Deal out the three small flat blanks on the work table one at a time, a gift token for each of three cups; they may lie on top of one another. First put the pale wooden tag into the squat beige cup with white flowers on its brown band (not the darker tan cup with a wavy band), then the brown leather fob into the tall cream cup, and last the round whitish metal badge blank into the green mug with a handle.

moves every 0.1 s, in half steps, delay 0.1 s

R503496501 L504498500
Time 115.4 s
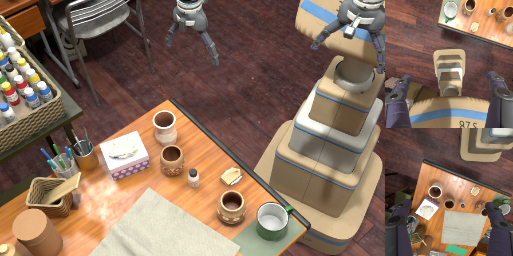C553 R493700460500600500586500449126t500426646i500574647e546613477 L580669421500600500414500552126t500575646i500426647e642605440

hold
hold
L503498503
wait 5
R504500500500498500500t500501500i500499500
R508508492498484501500t500512500i500488500
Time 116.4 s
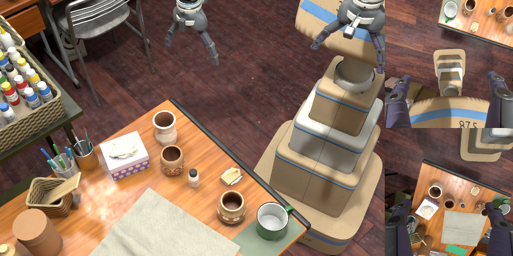C553 R493700460500600500586500449126t500426646i500574647e546613477 L580669421500600500414500552126t500575646i500426647e642605441

R509520481496468502500
R512530468496450502500t500511499i500489499
R513538461496438502500t500507499i500490499
R515544459495430502500t500506500i500489500
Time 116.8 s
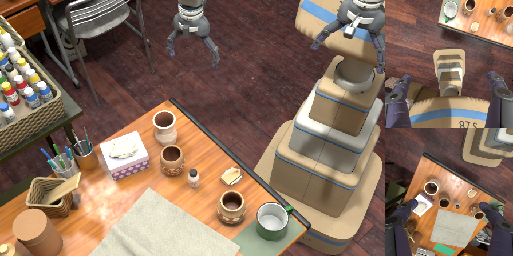C553 R494704456500600498595499467108t500438646i500562647e546616474 L580669421500600500414500552126t500575646i500426647e642605441

R514546457493428503500t500506500i500488500
R514544457493428503500t500506500i500488499
R514544457495430502500t500507500i500488495
R515544459494430501500t500507500i500489492
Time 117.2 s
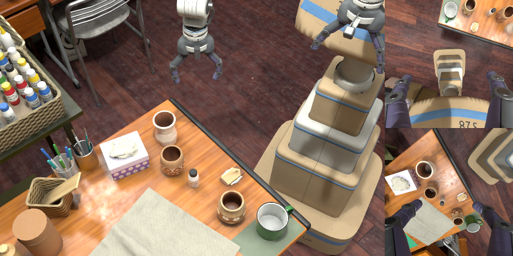C553 R496714447500600495599501517087t500445646i500548646e546623468 L580669421500600500414500552126t500575646i500426647e642605441

R515544459492430501500t500508500
R515544459493430503500t500508497
R515544459493432505500t500508494
R515544459493430505500t500505495i500499499
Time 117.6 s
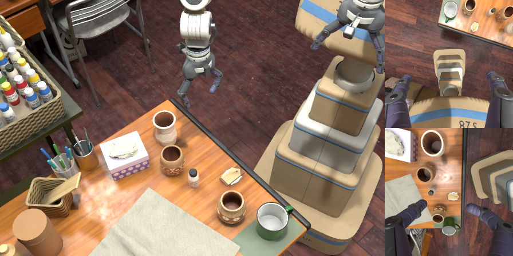C553 R499724438503600491578503562066t500455645i500537639e544632463 L580669421500600500414500552126t500575646i500426647e642605441

R515542459492430506500t500503502i500493498
R514542457491432509500t500499502i500500499
R514544457491432509500t500503498i500499500
R515544459491432509500t500506497i500496499e489544490
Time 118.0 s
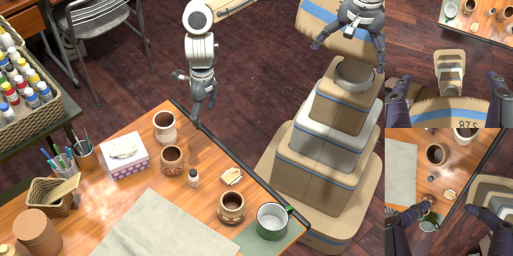C553 R501733429504599488538509592058t500459644i500534637e544641459 L580669421500600500414500552126t500575646i500426647e642605441

R515546459491430509500t500501497i500503501e488544492
R514544457489430509500t500500497
R514544457489430509500t500498497
R513542459491432509500i500502500
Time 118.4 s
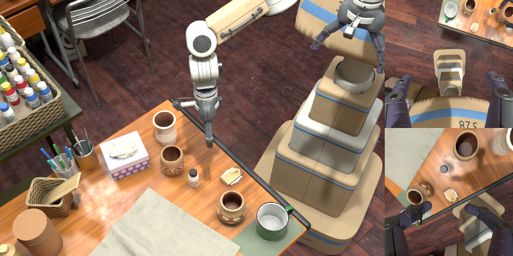C553 R504743420505599485489516598057t500462640i500535638e542650457 L580669421500600500414500552126t500575646i500426647e642605441

R513540461491436509500
R512534468492446508500
R509526476493458505500
R506512489497478503500
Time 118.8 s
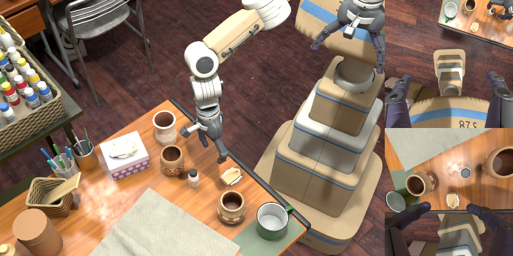C553 R506752412508598482447519582059t500462638i500537638e538660457 L580669421500600500414500552126t500575646i500426647e642605441

hold
R504496500498500501500
hold
hold
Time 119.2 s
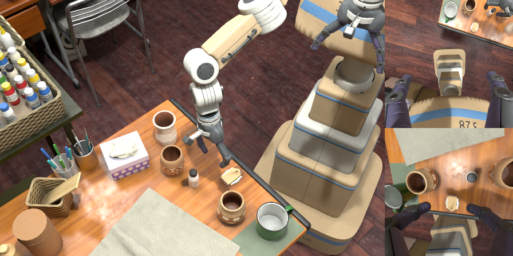C553 R507754410508598481438520576059t500462638i500537638e537663457 L580669421500600500414500552126t500575646i500426647e642605441

hold
hold
R504494505
R507492506
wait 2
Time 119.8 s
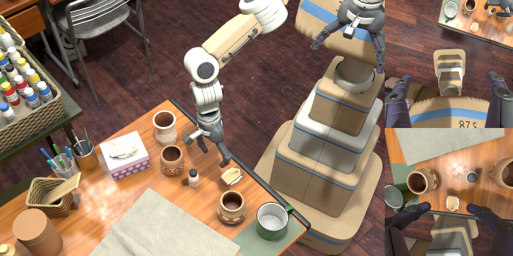C553 R507754410508598481439520576059t500462638i500537638e538662457 L580669421500600500414500552126t500575646i500426647e642605441

hold
hold
Re496516502
Re498526501
R503498503e496534502
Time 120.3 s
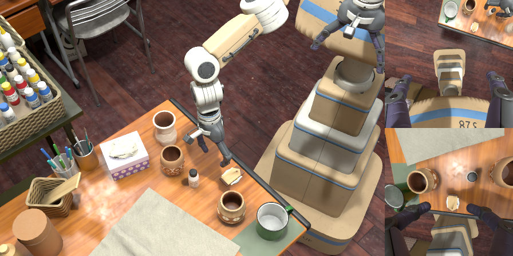C553 R507754410508598481439520576059t500462638i500537638e538663457 L580669421500600500414500552126t500575646i500426647e642605441

Re492534501
Re493532503
Re495526504
Re493526505
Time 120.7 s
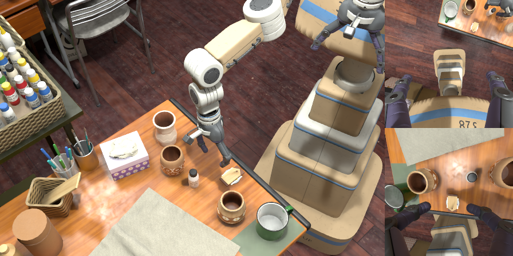C553 R507754410508598481439520576059t500462638i500537638e539669457 L580669421500600500414500552126t500575646i500426647e642605441

Re496526506
hold
Re492518506
hold
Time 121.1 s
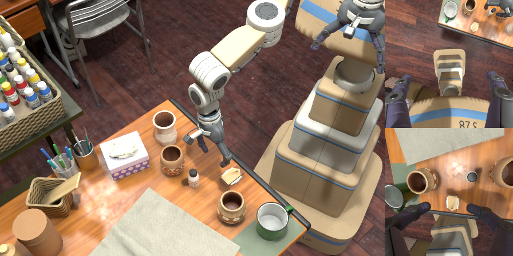C553 R507754410508598481439520576059t500462638i500537638e539674457 L580669421500600500414500552126t500575646i500426647e642605441

hold
R503496503
hold
hold
R506516504503498501500t500504496i500495493
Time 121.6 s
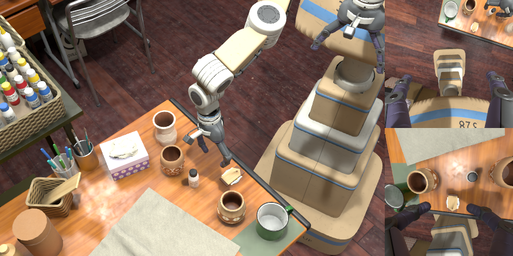C553 R507754410508598481439520576059t500462638i500537638e539675458 L580669421500600500414500552126t500575646i500426647e642605441

R509538505503498503500t500505494
R509550505505500502500
R509546505503500503500t500502496i500497497
R506526504
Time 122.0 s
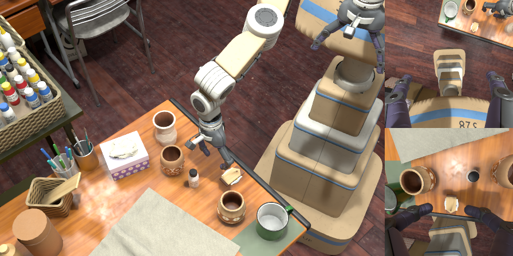C553 R508761410508598484438517576049t500466632i500532632e537678459 L580669421500600500414500552126t500575646i500426647e642605441

Rt500501499
Rt500502499
Rt500500502i500498499
Rt500503501i500492498
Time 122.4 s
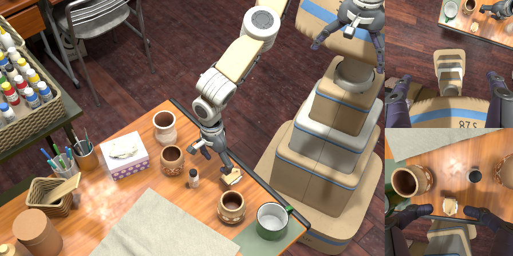C553 R508765410507599484438517576046t500468630i500530630e537680459 L580669421500600500414500552126t500575646i500426647e642605441

Rt500500501i500498500
Rt500504498i500494499
R505496507t500501499i500504502
hold
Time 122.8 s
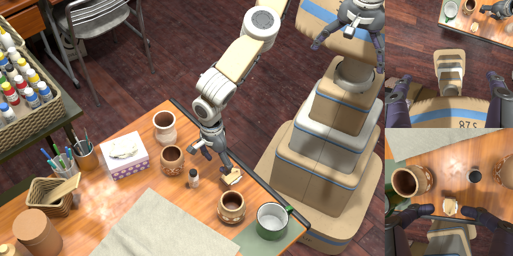C553 R508765410507599484438517576039t500470631i500526629e537680459 L580669421500600500414500552126t500575646i500426647e642605441

R504496505t500499500i500504501
hold
hold
hold
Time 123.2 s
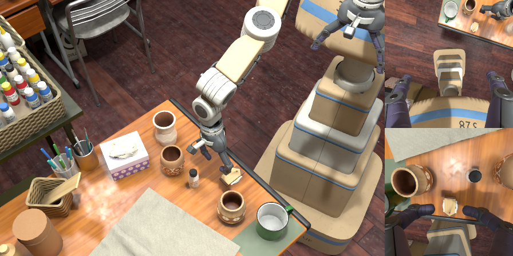C553 R508765411507599484438517576043t500470630i500529631e537680459 L580669421500600500414500552126t500575646i500426647e642605441

Re493510505
Re500518504
R502496505e506526504
Re513538505
Re516542506
R508496503502500499500e512534508
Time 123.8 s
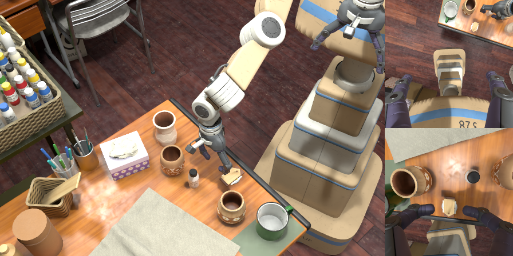C553 R508764411507599484438516576043t500470630i500529631e539684459 L580669421500600500414500552126t500575646i500426647e642605441

Re510534509
Re509538511
Re507544516
Re504546520
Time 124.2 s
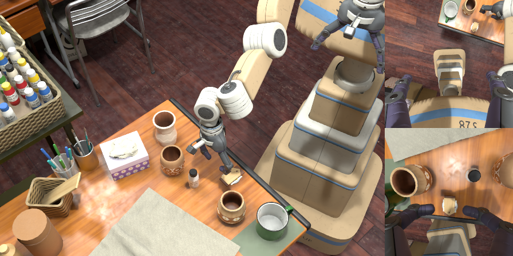C553 R508764411507599485438516577043t500470630i500529631e542692461 L580669421500600500414500552126t500575646i500426647e642605441

Re502546523
Re500548529
Re496546530
R503496503e497544532
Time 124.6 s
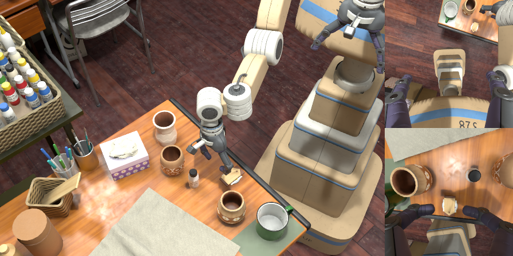C553 R508764411507599485438516577043t500470630i500529631e542701466 L580669421500600500414500552126t500575646i500426647e642605441

Re496540530
Re498532525
hold
Re500508509
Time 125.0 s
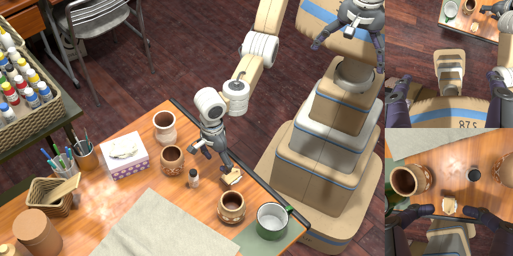C553 R508765411507599486438515577043t500470630i500529631e541710473 L580669421500600500414500552126t500575646i500426647e642605441

R503496501
L504498500
hold
hold
R513506505503498503500
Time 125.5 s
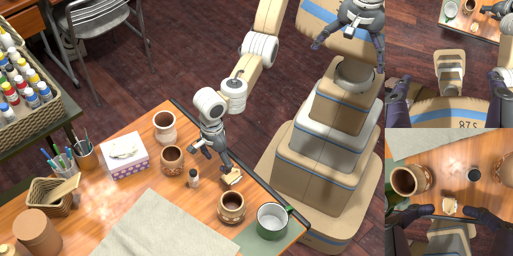C553 R508765411507599485438516577043t500470630i500529631e541712474 L580669421500600500414500552126t500575646i500426647e642605441

R527520512509498505500
R538536516511498506500
R542544516513500505500
R539552513513500505500
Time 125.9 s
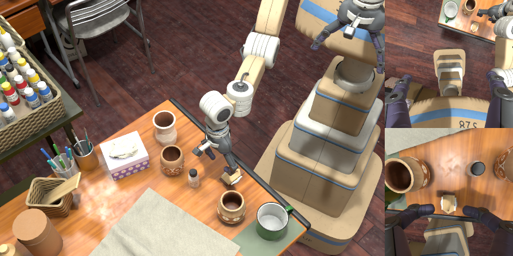C553 R512769413505599490437511577043t500470630i500529631e543714475 L580669421500600500414500552126t500575646i500426647e642605441

R532554512513498505500
R519554509511498506500
R511544504
R505528502503500503500
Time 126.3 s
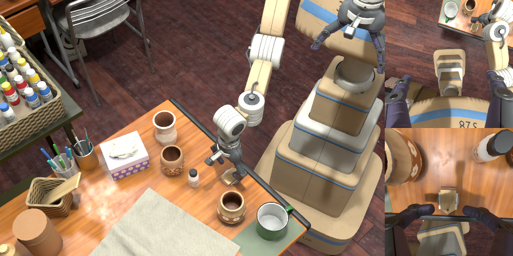C553 R518780415501600499436501577043t500470630i500529631e547714474 L580669421500600500414500552126t500575646i500426647e642605441

hold
hold
hold
hold
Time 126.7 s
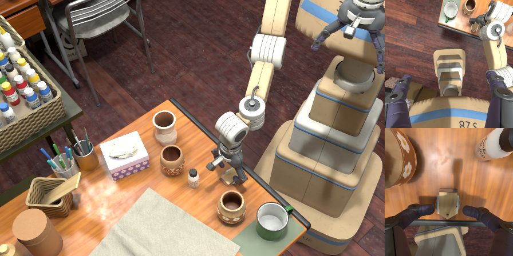C553 R518785415500600501436499577043t500470630i500529631e547712473 L580669421500600500414500552126t500575646i500426647e642605441

hold
R501496502
R500496500
hold
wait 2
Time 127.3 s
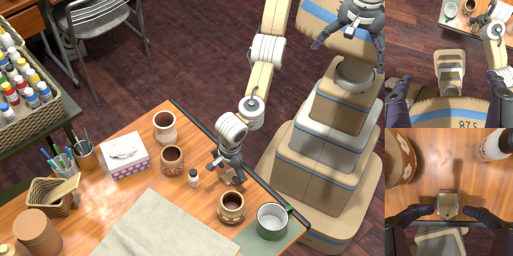C553 R518785415500600501436499577043t500470630i500529631e547712473 L580669421500600500414500552126t500575646i500426647e642605441

R503508503
R503520503
R503524501
R501522502
R501516502
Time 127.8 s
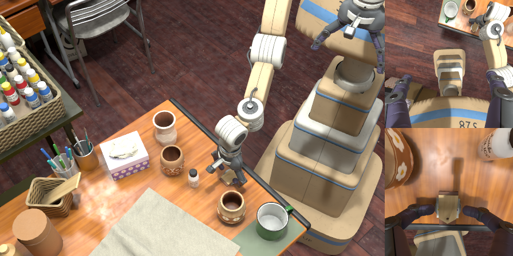C553 R518788415500600501436499577043t500470630i500529631e547711472 L580669421500600500414500552126t500575646i500426647e642605441

R502512504498500501500
R503504503
R503500503
hold
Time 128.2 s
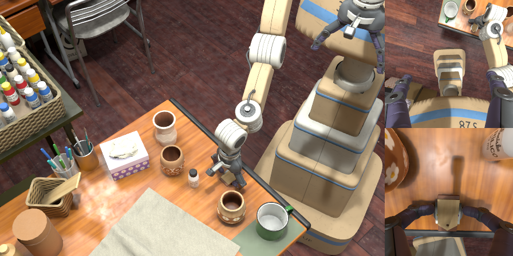C553 R518792415500600500436500577043t500470630i500529631e546710471 L580669421500600500414500552126t500575646i500426647e642605441

hold
Rt500507500i500495500
hold
Ri500495500
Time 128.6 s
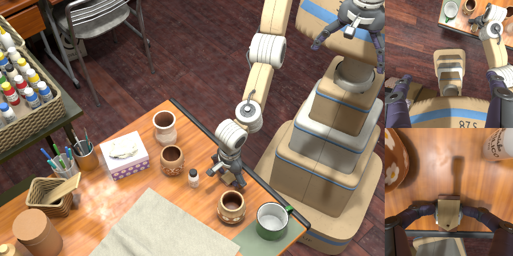C553 R518792415500600500436500577038t500473630i500528631e546710471 L580669421500600500414500552126t500575646i500426647e642605441

Rt500503500i500495500
Ri500495500
Rt500502500i500495500
Rt500498499i500498499
Rt500501498i500495498
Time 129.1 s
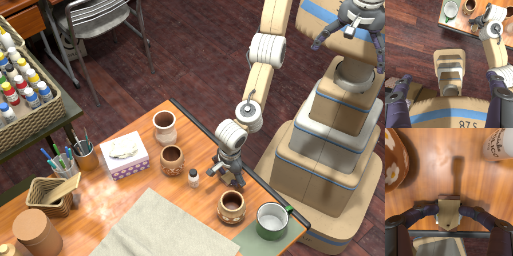C553 R518792415500600500436500577030t500477631i500523631e546710471 L580669421500600500414500552126t500575646i500426647e642605441

R502494504
R502482504t500505498i500494498
R502470504i500493497
R503458503t500506498i500492497
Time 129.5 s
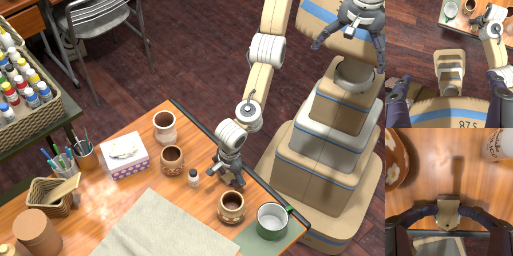C553 R518791415500600500436500577030t500475630i500522630e547710472 L580669421500600500414500552126t500575646i500426647e642605441

R503454503i500491497
R503456503
R502464504
R501478502
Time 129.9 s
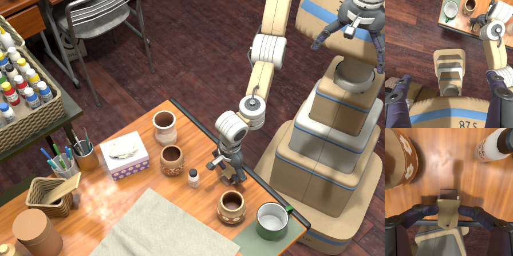C553 R518783415499600500436500577030t500476630i500522631e547713473 L580669421500600500414500552126t500575646i500426647e642605441

hold
hold
hold
R502476495495500504500
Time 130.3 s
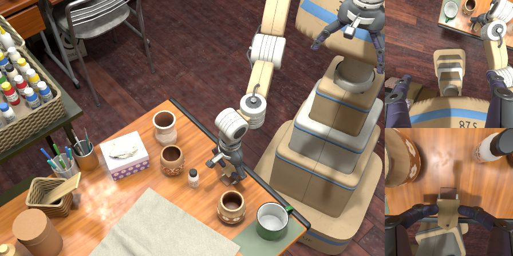C553 R518781415500600500436500577030t500476630i500522631e547713473 L580669421500600500414500552126t500575646i500426647e642605441

R502454486491498509500
R502430475487498515500
R503416468482496519500
R504416463477496523500
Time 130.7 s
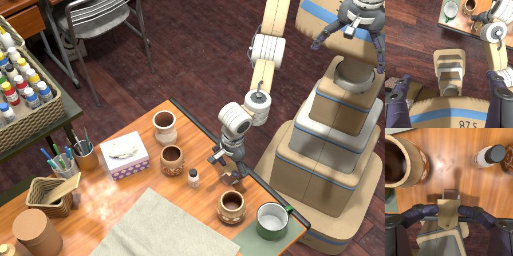C553 R518773412494600494435501576030t500476630i500522631e547714475 L580669421500600500414500552126t500575646i500426647e642605441

R504430463476494526500
R503454466475494527500
R502476471473496527500
R503490472473496527500
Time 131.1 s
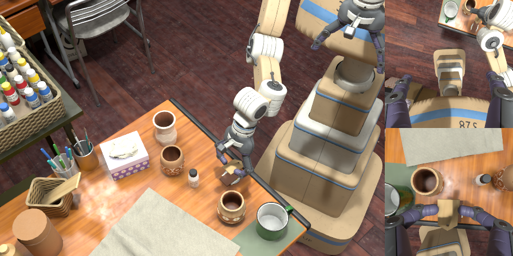C553 R518759404478595477432502573029t500476630i500522631e545716477 L580669421500600500414500552126t500575646i500426647e642605441

R506494473474494529500
R506496473473494527500
R503496472471494528500e519526529
R503496472471494528500
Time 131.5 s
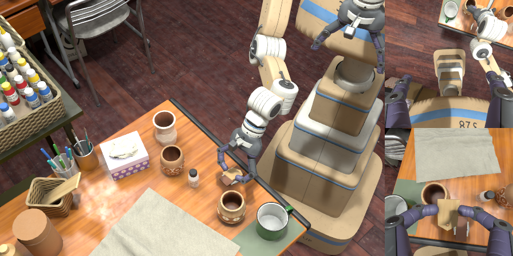C553 R518758397462583459429502570029t500476630i500522631e549721482 L580669421500600500414500552126t500575646i500426647e642605441

R503496472474494529500
R503496472474496529500
R503496472471496528500
R502496475472494526500
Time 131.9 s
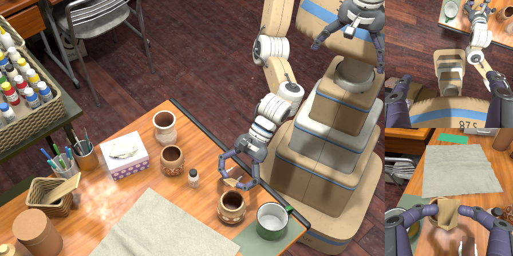C553 R517757391449565443426501567029t500476630i500522631e552725487 L580669421500600500414500552126t500575646i500426647e642605441

R503496477476494524500i500491495
R501498482480496520500
R502496486485496515500
hold
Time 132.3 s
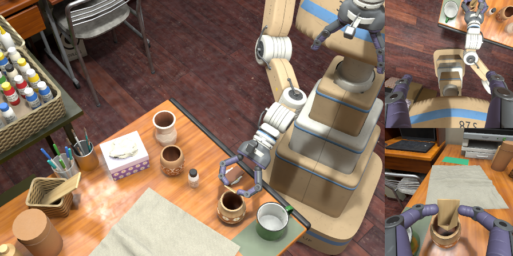C553 R517757385442545432424501565030t500476630i500522631e554727489 L580669421500600500414500552126t500575646i500426647e642605441

hold
hold
R503512501
R503528501
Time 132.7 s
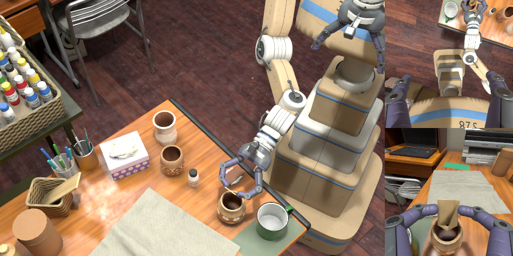C553 R517756384442541430423500564030t500476630i500522630e554727490 L580669421500600500414500552126t500575646i500426647e642605441

R503536501
R503536501e496496491
R503532503e491494491
R502524504e493494490
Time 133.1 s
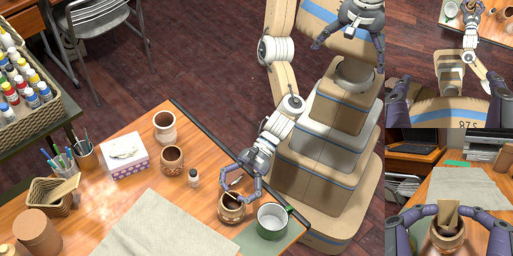C553 R518764384442541430423500564030t500476630i500522630e555727489 L580669421500600500414500552126t500575646i500426647e642605441

R501518502e500494491
R501514502e502496490
R503506501e503496492
Re502498495
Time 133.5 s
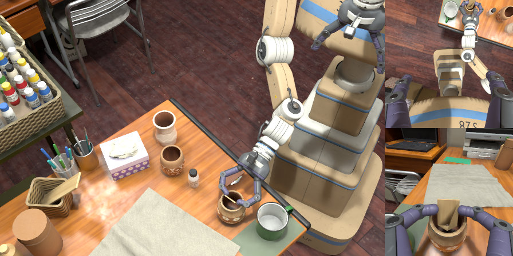C553 R518769384442541430423500564030t500476630i500522630e555726487 L580669421500600500414500552126t500575646i500426647e642605441

hold
hold
Rt500504498i500493497
R501494502t500502499i500498499
R501492502t500499500i500501500
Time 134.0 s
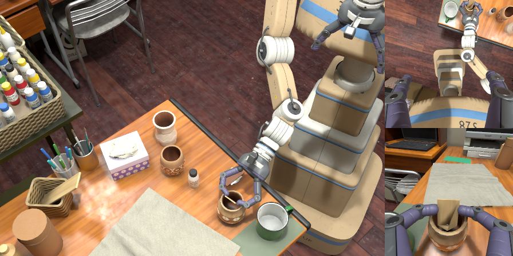C553 R518769384442541430423500564030t500476630i500522630e555726487 L580669421500600500414500552126t500575646i500426647e642605441

R501490502t500497500i500503500
R502478504502500499500t500494501i500506500
R501466508505502496500t500494500i500507500
R500466515512504488500t500497500
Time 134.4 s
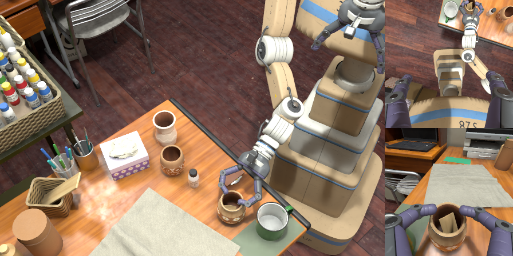C553 R518766385442542430423500564037t500472631i500525631e554726488 L580669421500600500414500552126t500575646i500426647e642605441

R502478523518504481500
R501486528524506476500e483498501
R499492531525506473500
R500494530525506473500
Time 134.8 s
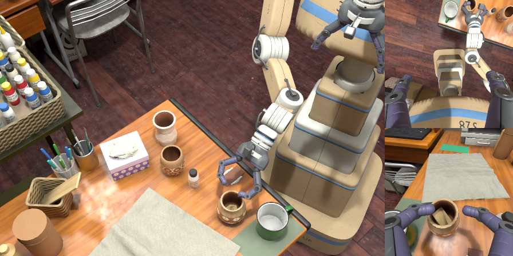C553 R518763389447559439426502567043t500470630i500529631e552727490 L580669421500600500414500552126t500575646i500426647e642605441

R500496530527506473500
R500494530527506473500
R500494530527506473500
R500496530527506473500
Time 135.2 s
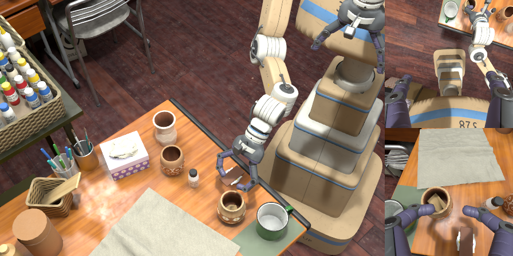C553 R517763396458578454429503570043t500470630i500529631e549725487 L580669421500600500414500552126t500575646i500426647e642605441

R500498530527506473500
R500500530525506473500
R499504531525506473500
R498528536528506474500
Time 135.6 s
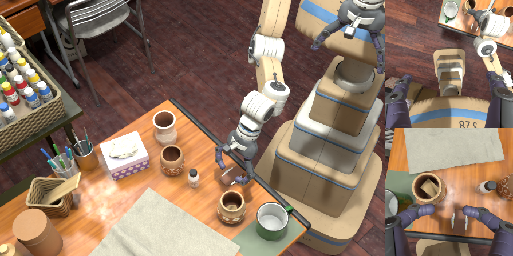C553 R517764402472592471432503573043t500470630i500529631e547721482 L580669421500600500414500552126t500575646i500426647e642605441

R500552539528506474500
R503572540523504477500
R501576537518504481500
R500566530513504485500
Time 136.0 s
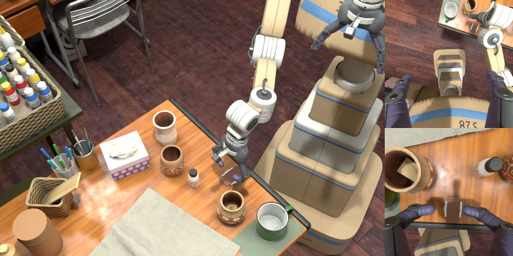C553 R517776410488599489435501576043t500470630i500529631e548718478 L580669421500600500414500552126t500575646i500426647e642605441

R501546522510502489500
R501522513
R502506505
hold
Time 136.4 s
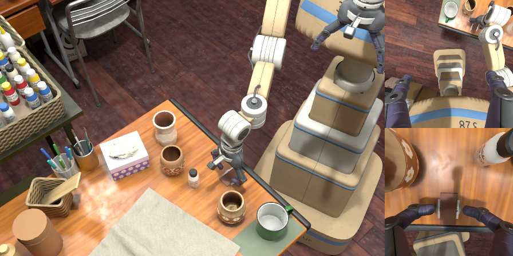C553 R517785414495600496436500576043t500470630i500529631e548716476 L580669421500600500414500552126t500575646i500426647e642605441

hold
R500508500
R500520500
R500524500500498500500
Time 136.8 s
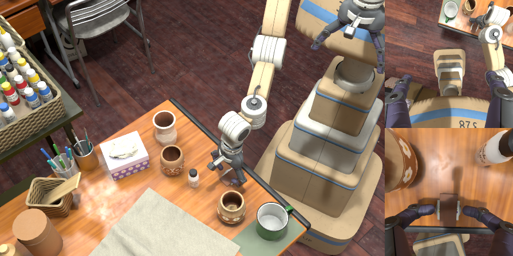C553 R517787414495600496436500577043t500470630i500529631e548716476 L580669421500600500414500552126t500575646i500426647e642605441

R503522501
R503518501
R503512501
R503504501
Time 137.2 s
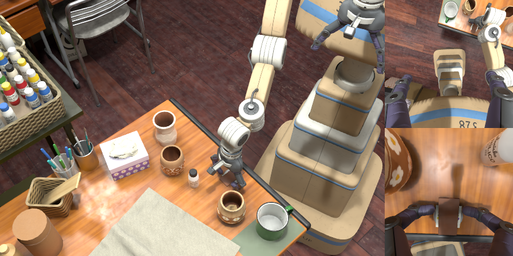C553 R517792414495600496435500576043t500470630i500529631e548714474 L580669421500600500414500552126t500575646i500426647e642605441

hold
hold
Rt500507500i500495500
hold
Ri500495500
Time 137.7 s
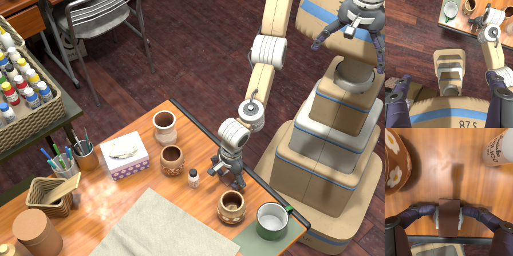C553 R517793414495600495435500576038t500473630i500527631e548714474 L580669421500600500414500552126t500575646i500426647e642605441

Rt500503500i500495500
Ri500495500
Ri500495500
Rt500499499i500498499
Rt500501498i500495498
Rt500504497i500493496
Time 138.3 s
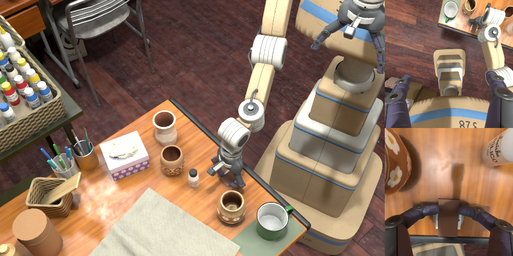C553 R517793414495600495435500576030t500476630i500522631e548714474 L580669421500600500414500552126t500575646i500426647e642605441

hold
R503494503t500506498i500491497
R503482503
R502470504
R501458502
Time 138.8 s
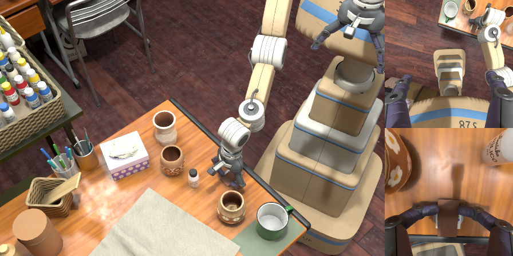C553 R517792414495600495435500576030t500476630i500522631e548715474 L580669421500600500414500552126t500575646i500426647e642605441

R501454502
R502458504
R502466504
R503478503
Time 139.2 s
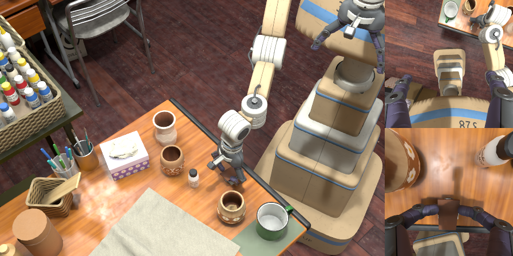C553 R517784414494600495435500576029t500476630i500522631e548716476 L580669421500600500414500552126t500575646i500426647e642605441

R503488501
hold
hold
R495478509498502505500
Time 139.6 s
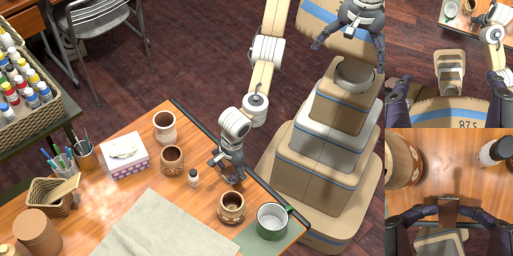C553 R517781414495600495435500576029t500476630i500522631e548716476 L580669421500600500414500552126t500575646i500426647e642605441

R487458515494504511500
R477434523490508517500
R472418530488510523500
R469408533485510526500
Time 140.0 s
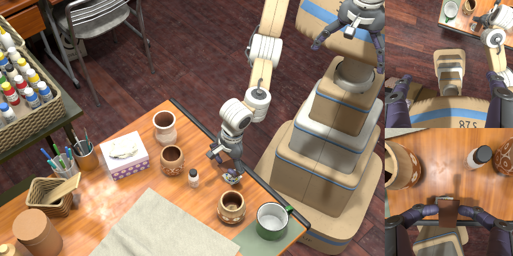C553 R514774416487599492437499578029t500476630i500522631e545720481 L580669421500600500414500552126t500575646i500426647e642605441

R465404535485512526500e419498555
R463402536485512526500
R461408539486512528500
R449428549485512531500
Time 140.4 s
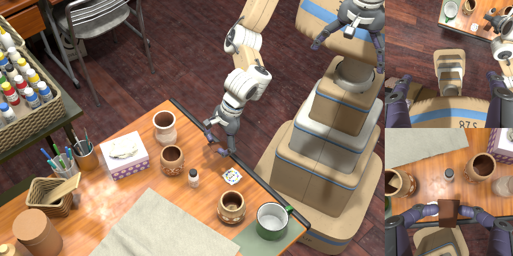C553 R506755422469593482444497583029t500476630i500522631e529720493 L580669421500600500414500552126t500575646i500426647e642605440

R437454556483514531500
R427478563482514530500
R423494569482512530500
R420502572483512531500
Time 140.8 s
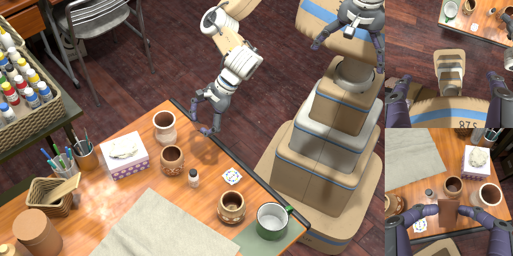C553 R493745433448582475452496588029t500476630i500522631e512714507 L580669421500600500414500552126t500575646i500426647e642605440

R421506570483514531500
R425504564484512529500
R432504559486510528500
R449502547488508523500
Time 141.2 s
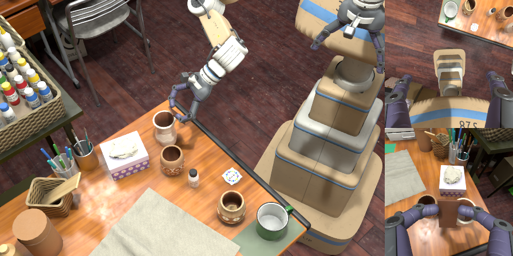C553 R475746447430565472461498592029t500476630i500522631e503708524 L580669421500600500414500552126t500575646i500426647e642605440

R465500535490508517500
R483498521
hold
hold
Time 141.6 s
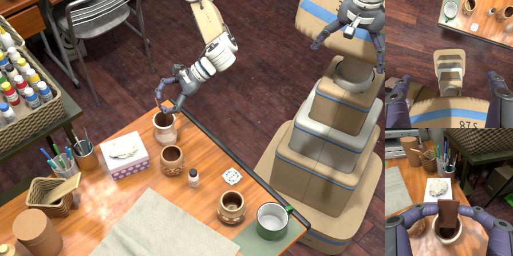C553 R466746454421554471466500594029t500476630i500522631e498699529 L580669421500600500414500552126t500575646i500426647e642605440

hold
Ri500491495
hold
R508496499
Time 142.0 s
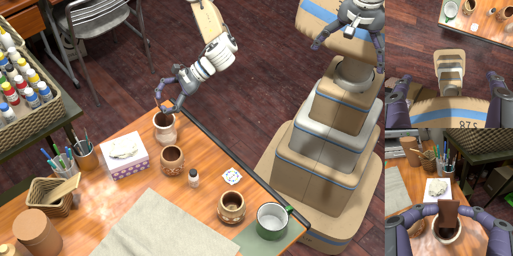C553 R466747454421554471466500594029t500476630i500522631e498700529 L580669421500600500414500552126t500575646i500426647e642605440

R511496500
hold
R507496501
hold
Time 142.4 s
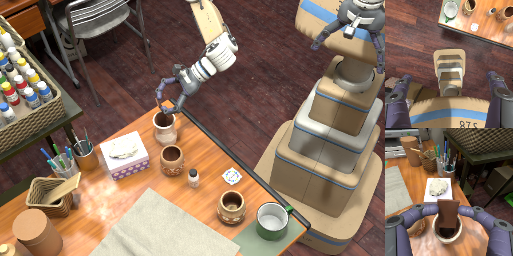C553 R466747454421554471466500594029t500476631i500522630e498699528 L580669421500600500414500552126t500575646i500426647e642605440

hold
R507510501
R507528501
R507542501
R505546502
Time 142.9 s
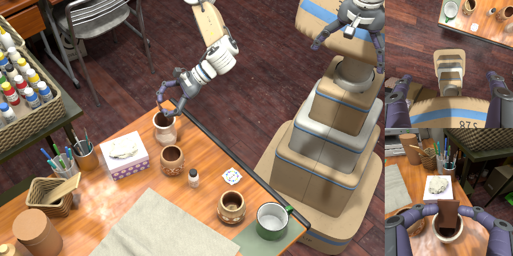C553 R467751454421554472466500594029t500476631i500522630e499701528 L580669421500600500414500552126t500575646i500426647e642605440

R505544502
R505538502
R504530500
R504522500
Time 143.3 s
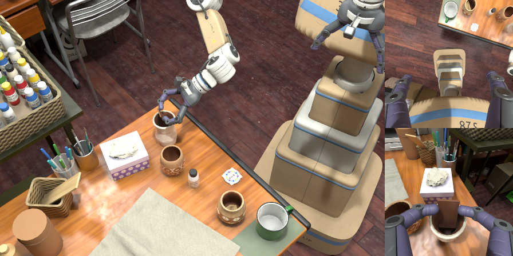C553 R467760454421554472466500594029t500476631i500522630e503707528 L580669421500600500414500552126t500575646i500426647e642605440

R505510502
R505502502
hold
R504496500
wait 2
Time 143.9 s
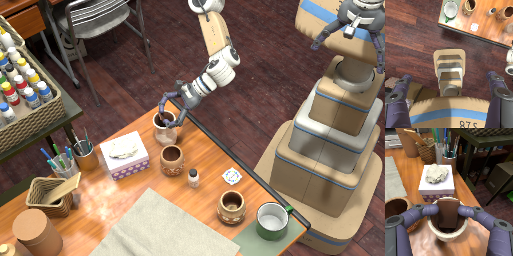C553 R467763454421554471466500594029t500476631i500522630e504709529 L580669421500600500414500552126t500575646i500426647e642605440

R503496501
R501494502
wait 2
R504494500t500505498i500492497
Rt500502499i500496499
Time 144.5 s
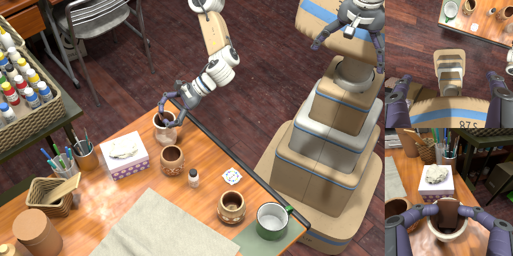C553 R466763454421554471466500594029t500476631i500522630e504709529 L580669421500600500414500552126t500575646i500426647e642605440

R504492500t500499500i500501500e506508504
R504490500t500497500i500503500e506510504
R511478495501500497500t500495500i500505500
R521468488502498495500t500490502i500513505
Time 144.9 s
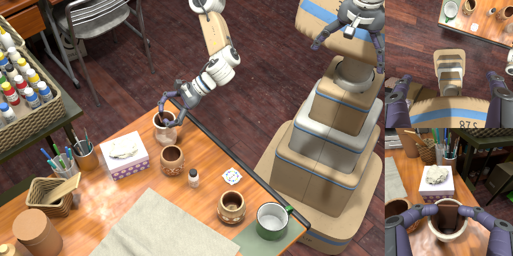C553 R467762454421555471466500594032t500474631i500523631e505710529 L580669421500600500414500552126t500575646i500426647e642605440

R544472472506498484500t500489506i500513506
R568486455511496475500t500492505i500510505
R587498444515494469500
R593504439516494467500
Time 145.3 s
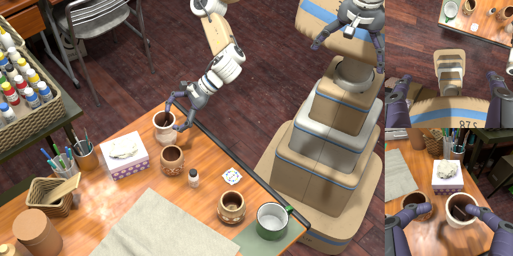C553 R476758447430566473464499593056t500463636i500536636e506712526 L580669421500600500414500552126t500575646i500426647e642605440

R594508436515494465500
R593510437515494465500
R588514442515496465500
R582520444515496465500
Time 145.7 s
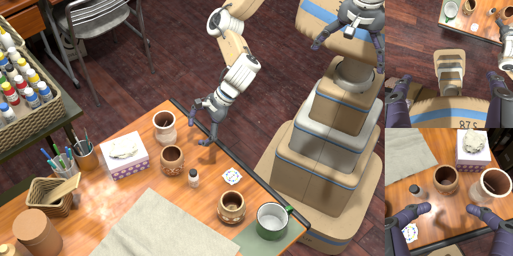C553 R496761435449584479459498591057t500463636i500536636e519722513 L580669421500600500414500552126t500575646i500426647e642605441

R570532451513494466500
R560544458513494466500
R552554464514494468500
R548558466514494468500
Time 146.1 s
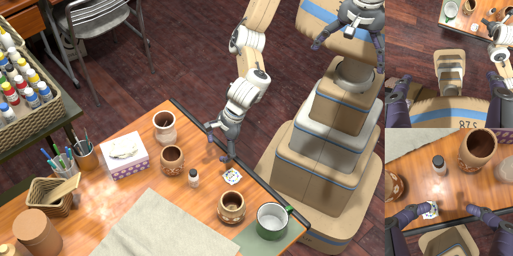C553 R510770425472595488456498590057t500463636i500536637e535726498 L580669421500600500414500552126t500575646i500426647e642605441

R545558469514494468500
R540552471511496471500
R532542479509496476500
R524530485506498484500
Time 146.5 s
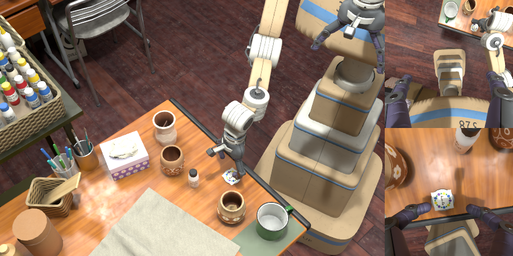C553 R519782419495600498452500588057t500463636i500536637e547722484 L580669421500600500414500552126t500575646i500426647e642605441

R515514494503498492500
hold
hold
hold
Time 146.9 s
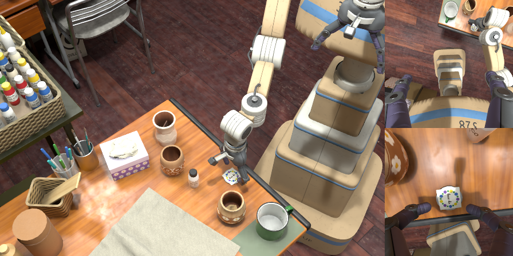C553 R522786418500600500451500587057t500463636i500536636e548718478 L580669421500600500414500552126t500575646i500426647e642605441

hold
hold
R499496503
hold
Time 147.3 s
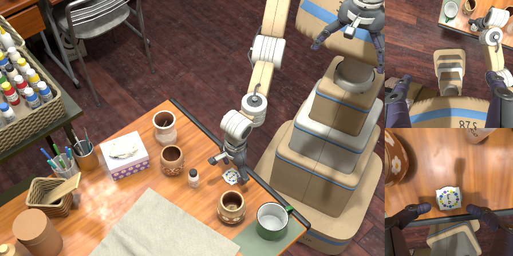C553 R522786418500600500451500587057t500463636i500536637e548719479 L580669421500600500414500552126t500575646i500426647e642605441

hold
hold
R501498502
R501504502
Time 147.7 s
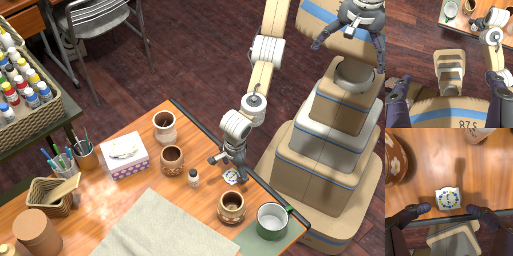C553 R521786418500600500451500587057t500463636i500536636e548719479 L580669421500600500414500552126t500575646i500426647e642605441

R503516501
R503522501
R503524501
R503520501
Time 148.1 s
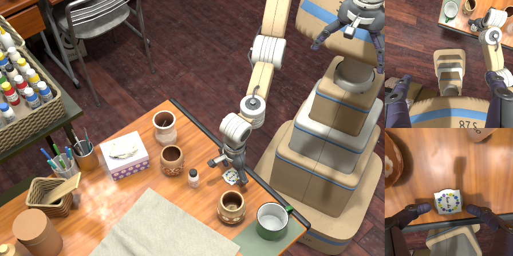C553 R521790418500600500451500587057t500463636i500536636e548718478 L580669421500600500414500552126t500575646i500426647e642605441

R503516503
R503510503
hold
hold
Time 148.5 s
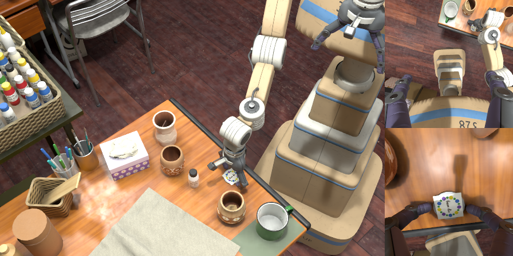C553 R521793417500600500451500587057t500463636i500537636e549717477 L580669421500600500414500552126t500575646i500426647e642605441

Rt500501500
R502500504
Rt500500501
R502502504t500505496i500494495
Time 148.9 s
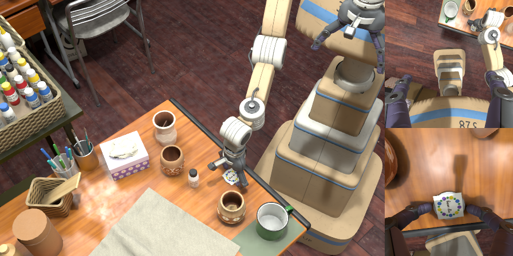C553 R521793417500600500451500587057t500464635i500537636e549717477 L580669421500600500414500552126t500575646i500426647e642605441

R502506504t500505495
R502508504
R502502504t500501500i500501500
Rt500499504i500497501
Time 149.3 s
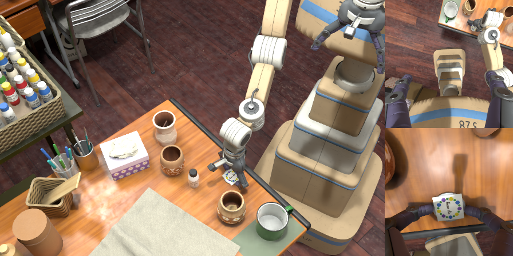C553 R521794417500600500451500587049t500467631i500533631e549717476 L580669421500600500414500552126t500575646i500426647e642605441

Rt500501503i500495500
hold
Rt500503499i500494497
hold
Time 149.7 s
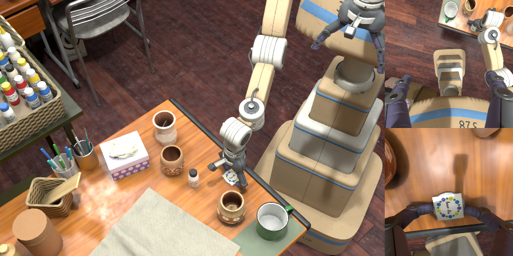C553 R522794417500600499451501587049t500467633i500532632e549717477 L580669421500600500414500552126t500575646i500426647e642605441

hold
R502492504
R502478504i500496499
R502462504t500504498i500495499
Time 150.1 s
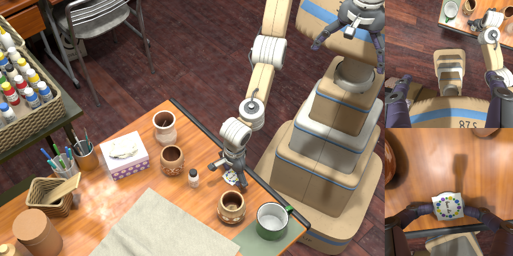C553 R521793417500600500451500587046t500467632i500530631e549717477 L580669421500600500414500552126t500575646i500426647e642605441

R502450504t500504497
R502450504t500505497i500494499
R501458502i500493498
R503470501t500505498i500491497
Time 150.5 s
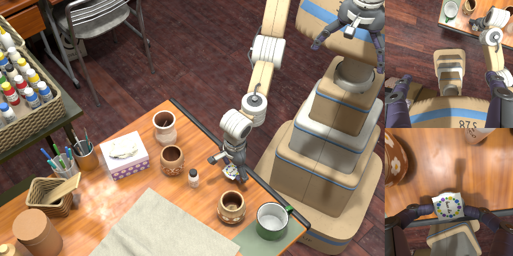C553 R521784418500600499451500587046t500468631i500531631e548719479 L580669421500600500414500552126t500575646i500426647e642605441

hold
hold
hold
hold
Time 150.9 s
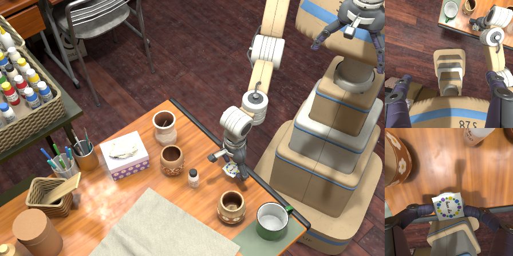C553 R521782418500600500451500587046t500468631i500531631e548719479 L580669421500600500414500552126t500575646i500426647e642605441

hold
hold
hold
R507476495495498504500
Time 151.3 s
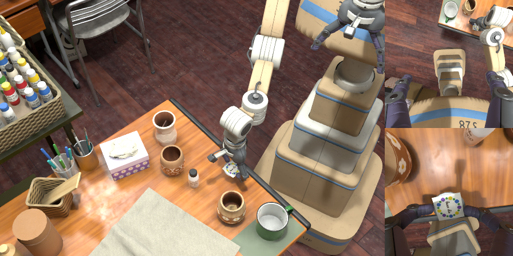C553 R521782418500600500451500587046t500468631i500531631e548719479 L580669421500600500414500552126t500575646i500426647e642605441

R511454486491492510500
R518440477488488516500
R525436467482484519500
R532446453479480522500
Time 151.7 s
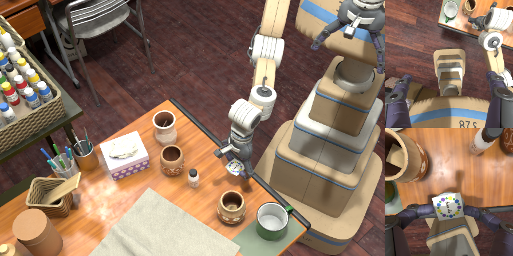C553 R524773414492599492446502584046t500468631i500531631e548720481 L580669421500600500414500552126t500575646i500426647e642605441

R537462444477478523500
R541480438477480523500e514500498
R543490435476480524500
R543494433476478524500
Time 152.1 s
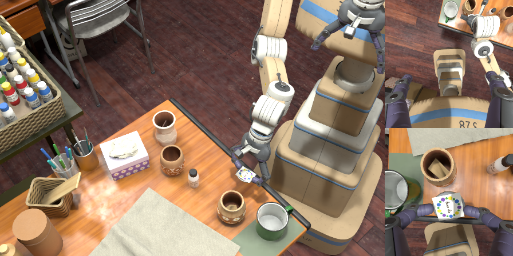C553 R531767402478594475434505575046t500468631i500531631e549721482 L580669421500600500414500552126t500575646i500426647e642605441

R541496434476478524500
R541494434476480524500
R542494436476480524500e512490484
R538494437477480523500e503486481
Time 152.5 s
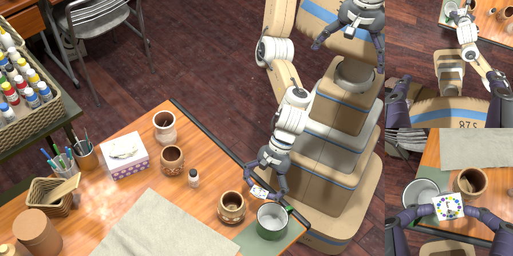C553 R539766387468584456423504563046t500468631i500531631e553720480 L580669421500600500414500552126t500575646i500426647e642605441

R535494441479480522500e497482479
R528496455483484516500e497482479
R521498469488490512500e498484486
R511496484492494506500
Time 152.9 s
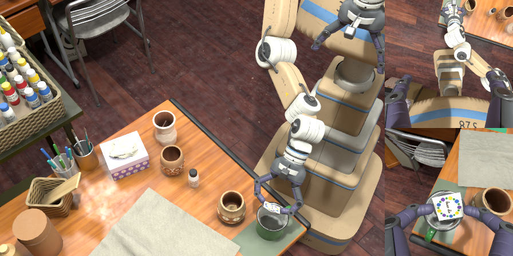C553 R545765376464573442415500553046t500468631i500531631e553717476 L580669421500600500414500552126t500575646i500426647e642605441

hold
hold
hold
R501508502
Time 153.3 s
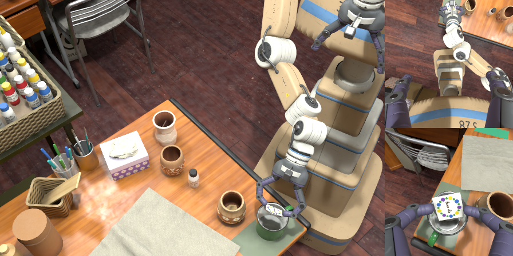C553 R546765374463571439414500552046t500468631i500531631e553716475 L580669421500600500414500552126t500575646i500426647e642605441

R503518501
R503522501e501492493
R503520501e497492493
R501514502e498494495
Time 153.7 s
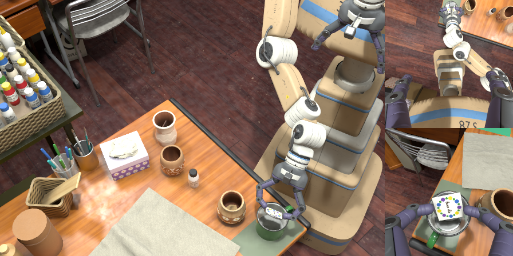C553 R546769374463571439414500552046t500468631i500531631e553716475 L580669421500600500414500552126t500575646i500426647e642605441

R502512504e502496495
R502504504
hold
hold
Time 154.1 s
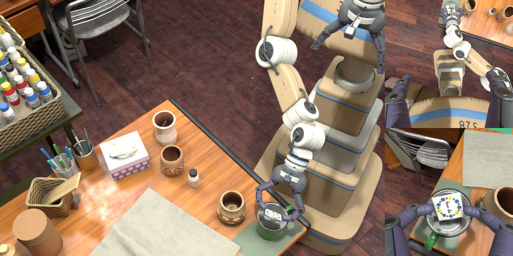C553 R546772374464571439414500552046t500468631i500531631e553715474 L580669421500600500414500552126t500575646i500426647e642605441

hold
R501496502t500503499i500495499
R501494502t500501500i500499500
R501492502t500498503i500502500
R501490502t500497505i500504503
R501480502t500496504i500505504
R502464504t500499501i500504504
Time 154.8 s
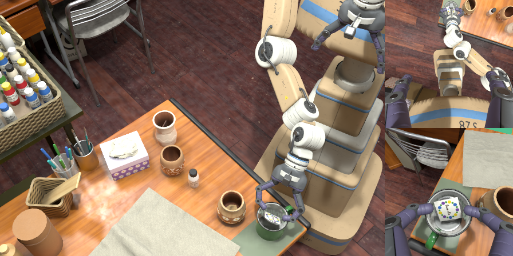C553 R546771374464571439414500552049t500466634i500532632e553715474 L580669421500600500414500552126t500575646i500426647e642605441

R503446507t500500499
R507438512t500500499
R510432517t500499500
R513436519
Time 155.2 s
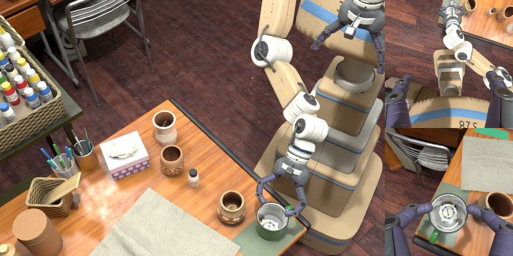C553 R547762375464571439414500552054t500465634i500536636e549716476 L580669421500600500414500552126t500575646i500426647e642605441

R511446515
R509458511
R505476507
hold
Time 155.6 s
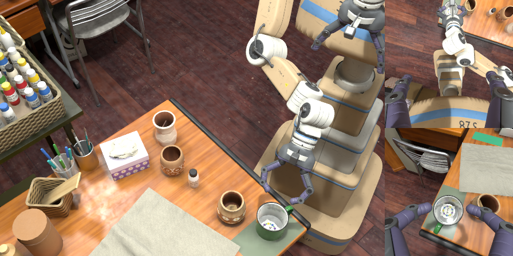C553 R549751378464571439414500551055t500464635i500536636e546716477 L580669421500600500414500552126t500575646i500426647e642605441

hold
hold
hold
hold
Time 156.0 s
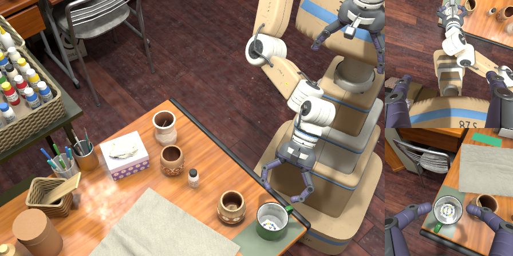C553 R549750378464571439414500552055t500464635i500536636e546716476 L580669421500600500414500552126t500575646i500426647e642605441

hold
hold
hold
hold
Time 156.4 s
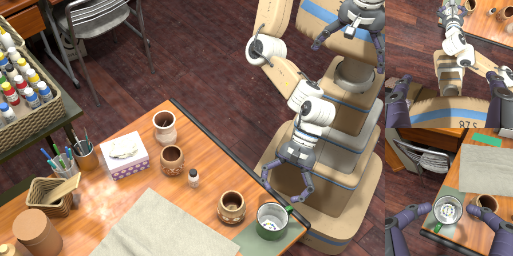C553 R549750378464571439414500552055t500464635i500536636e546716476 L580669421500600500414500552126t500575646i500426647e642605441

done
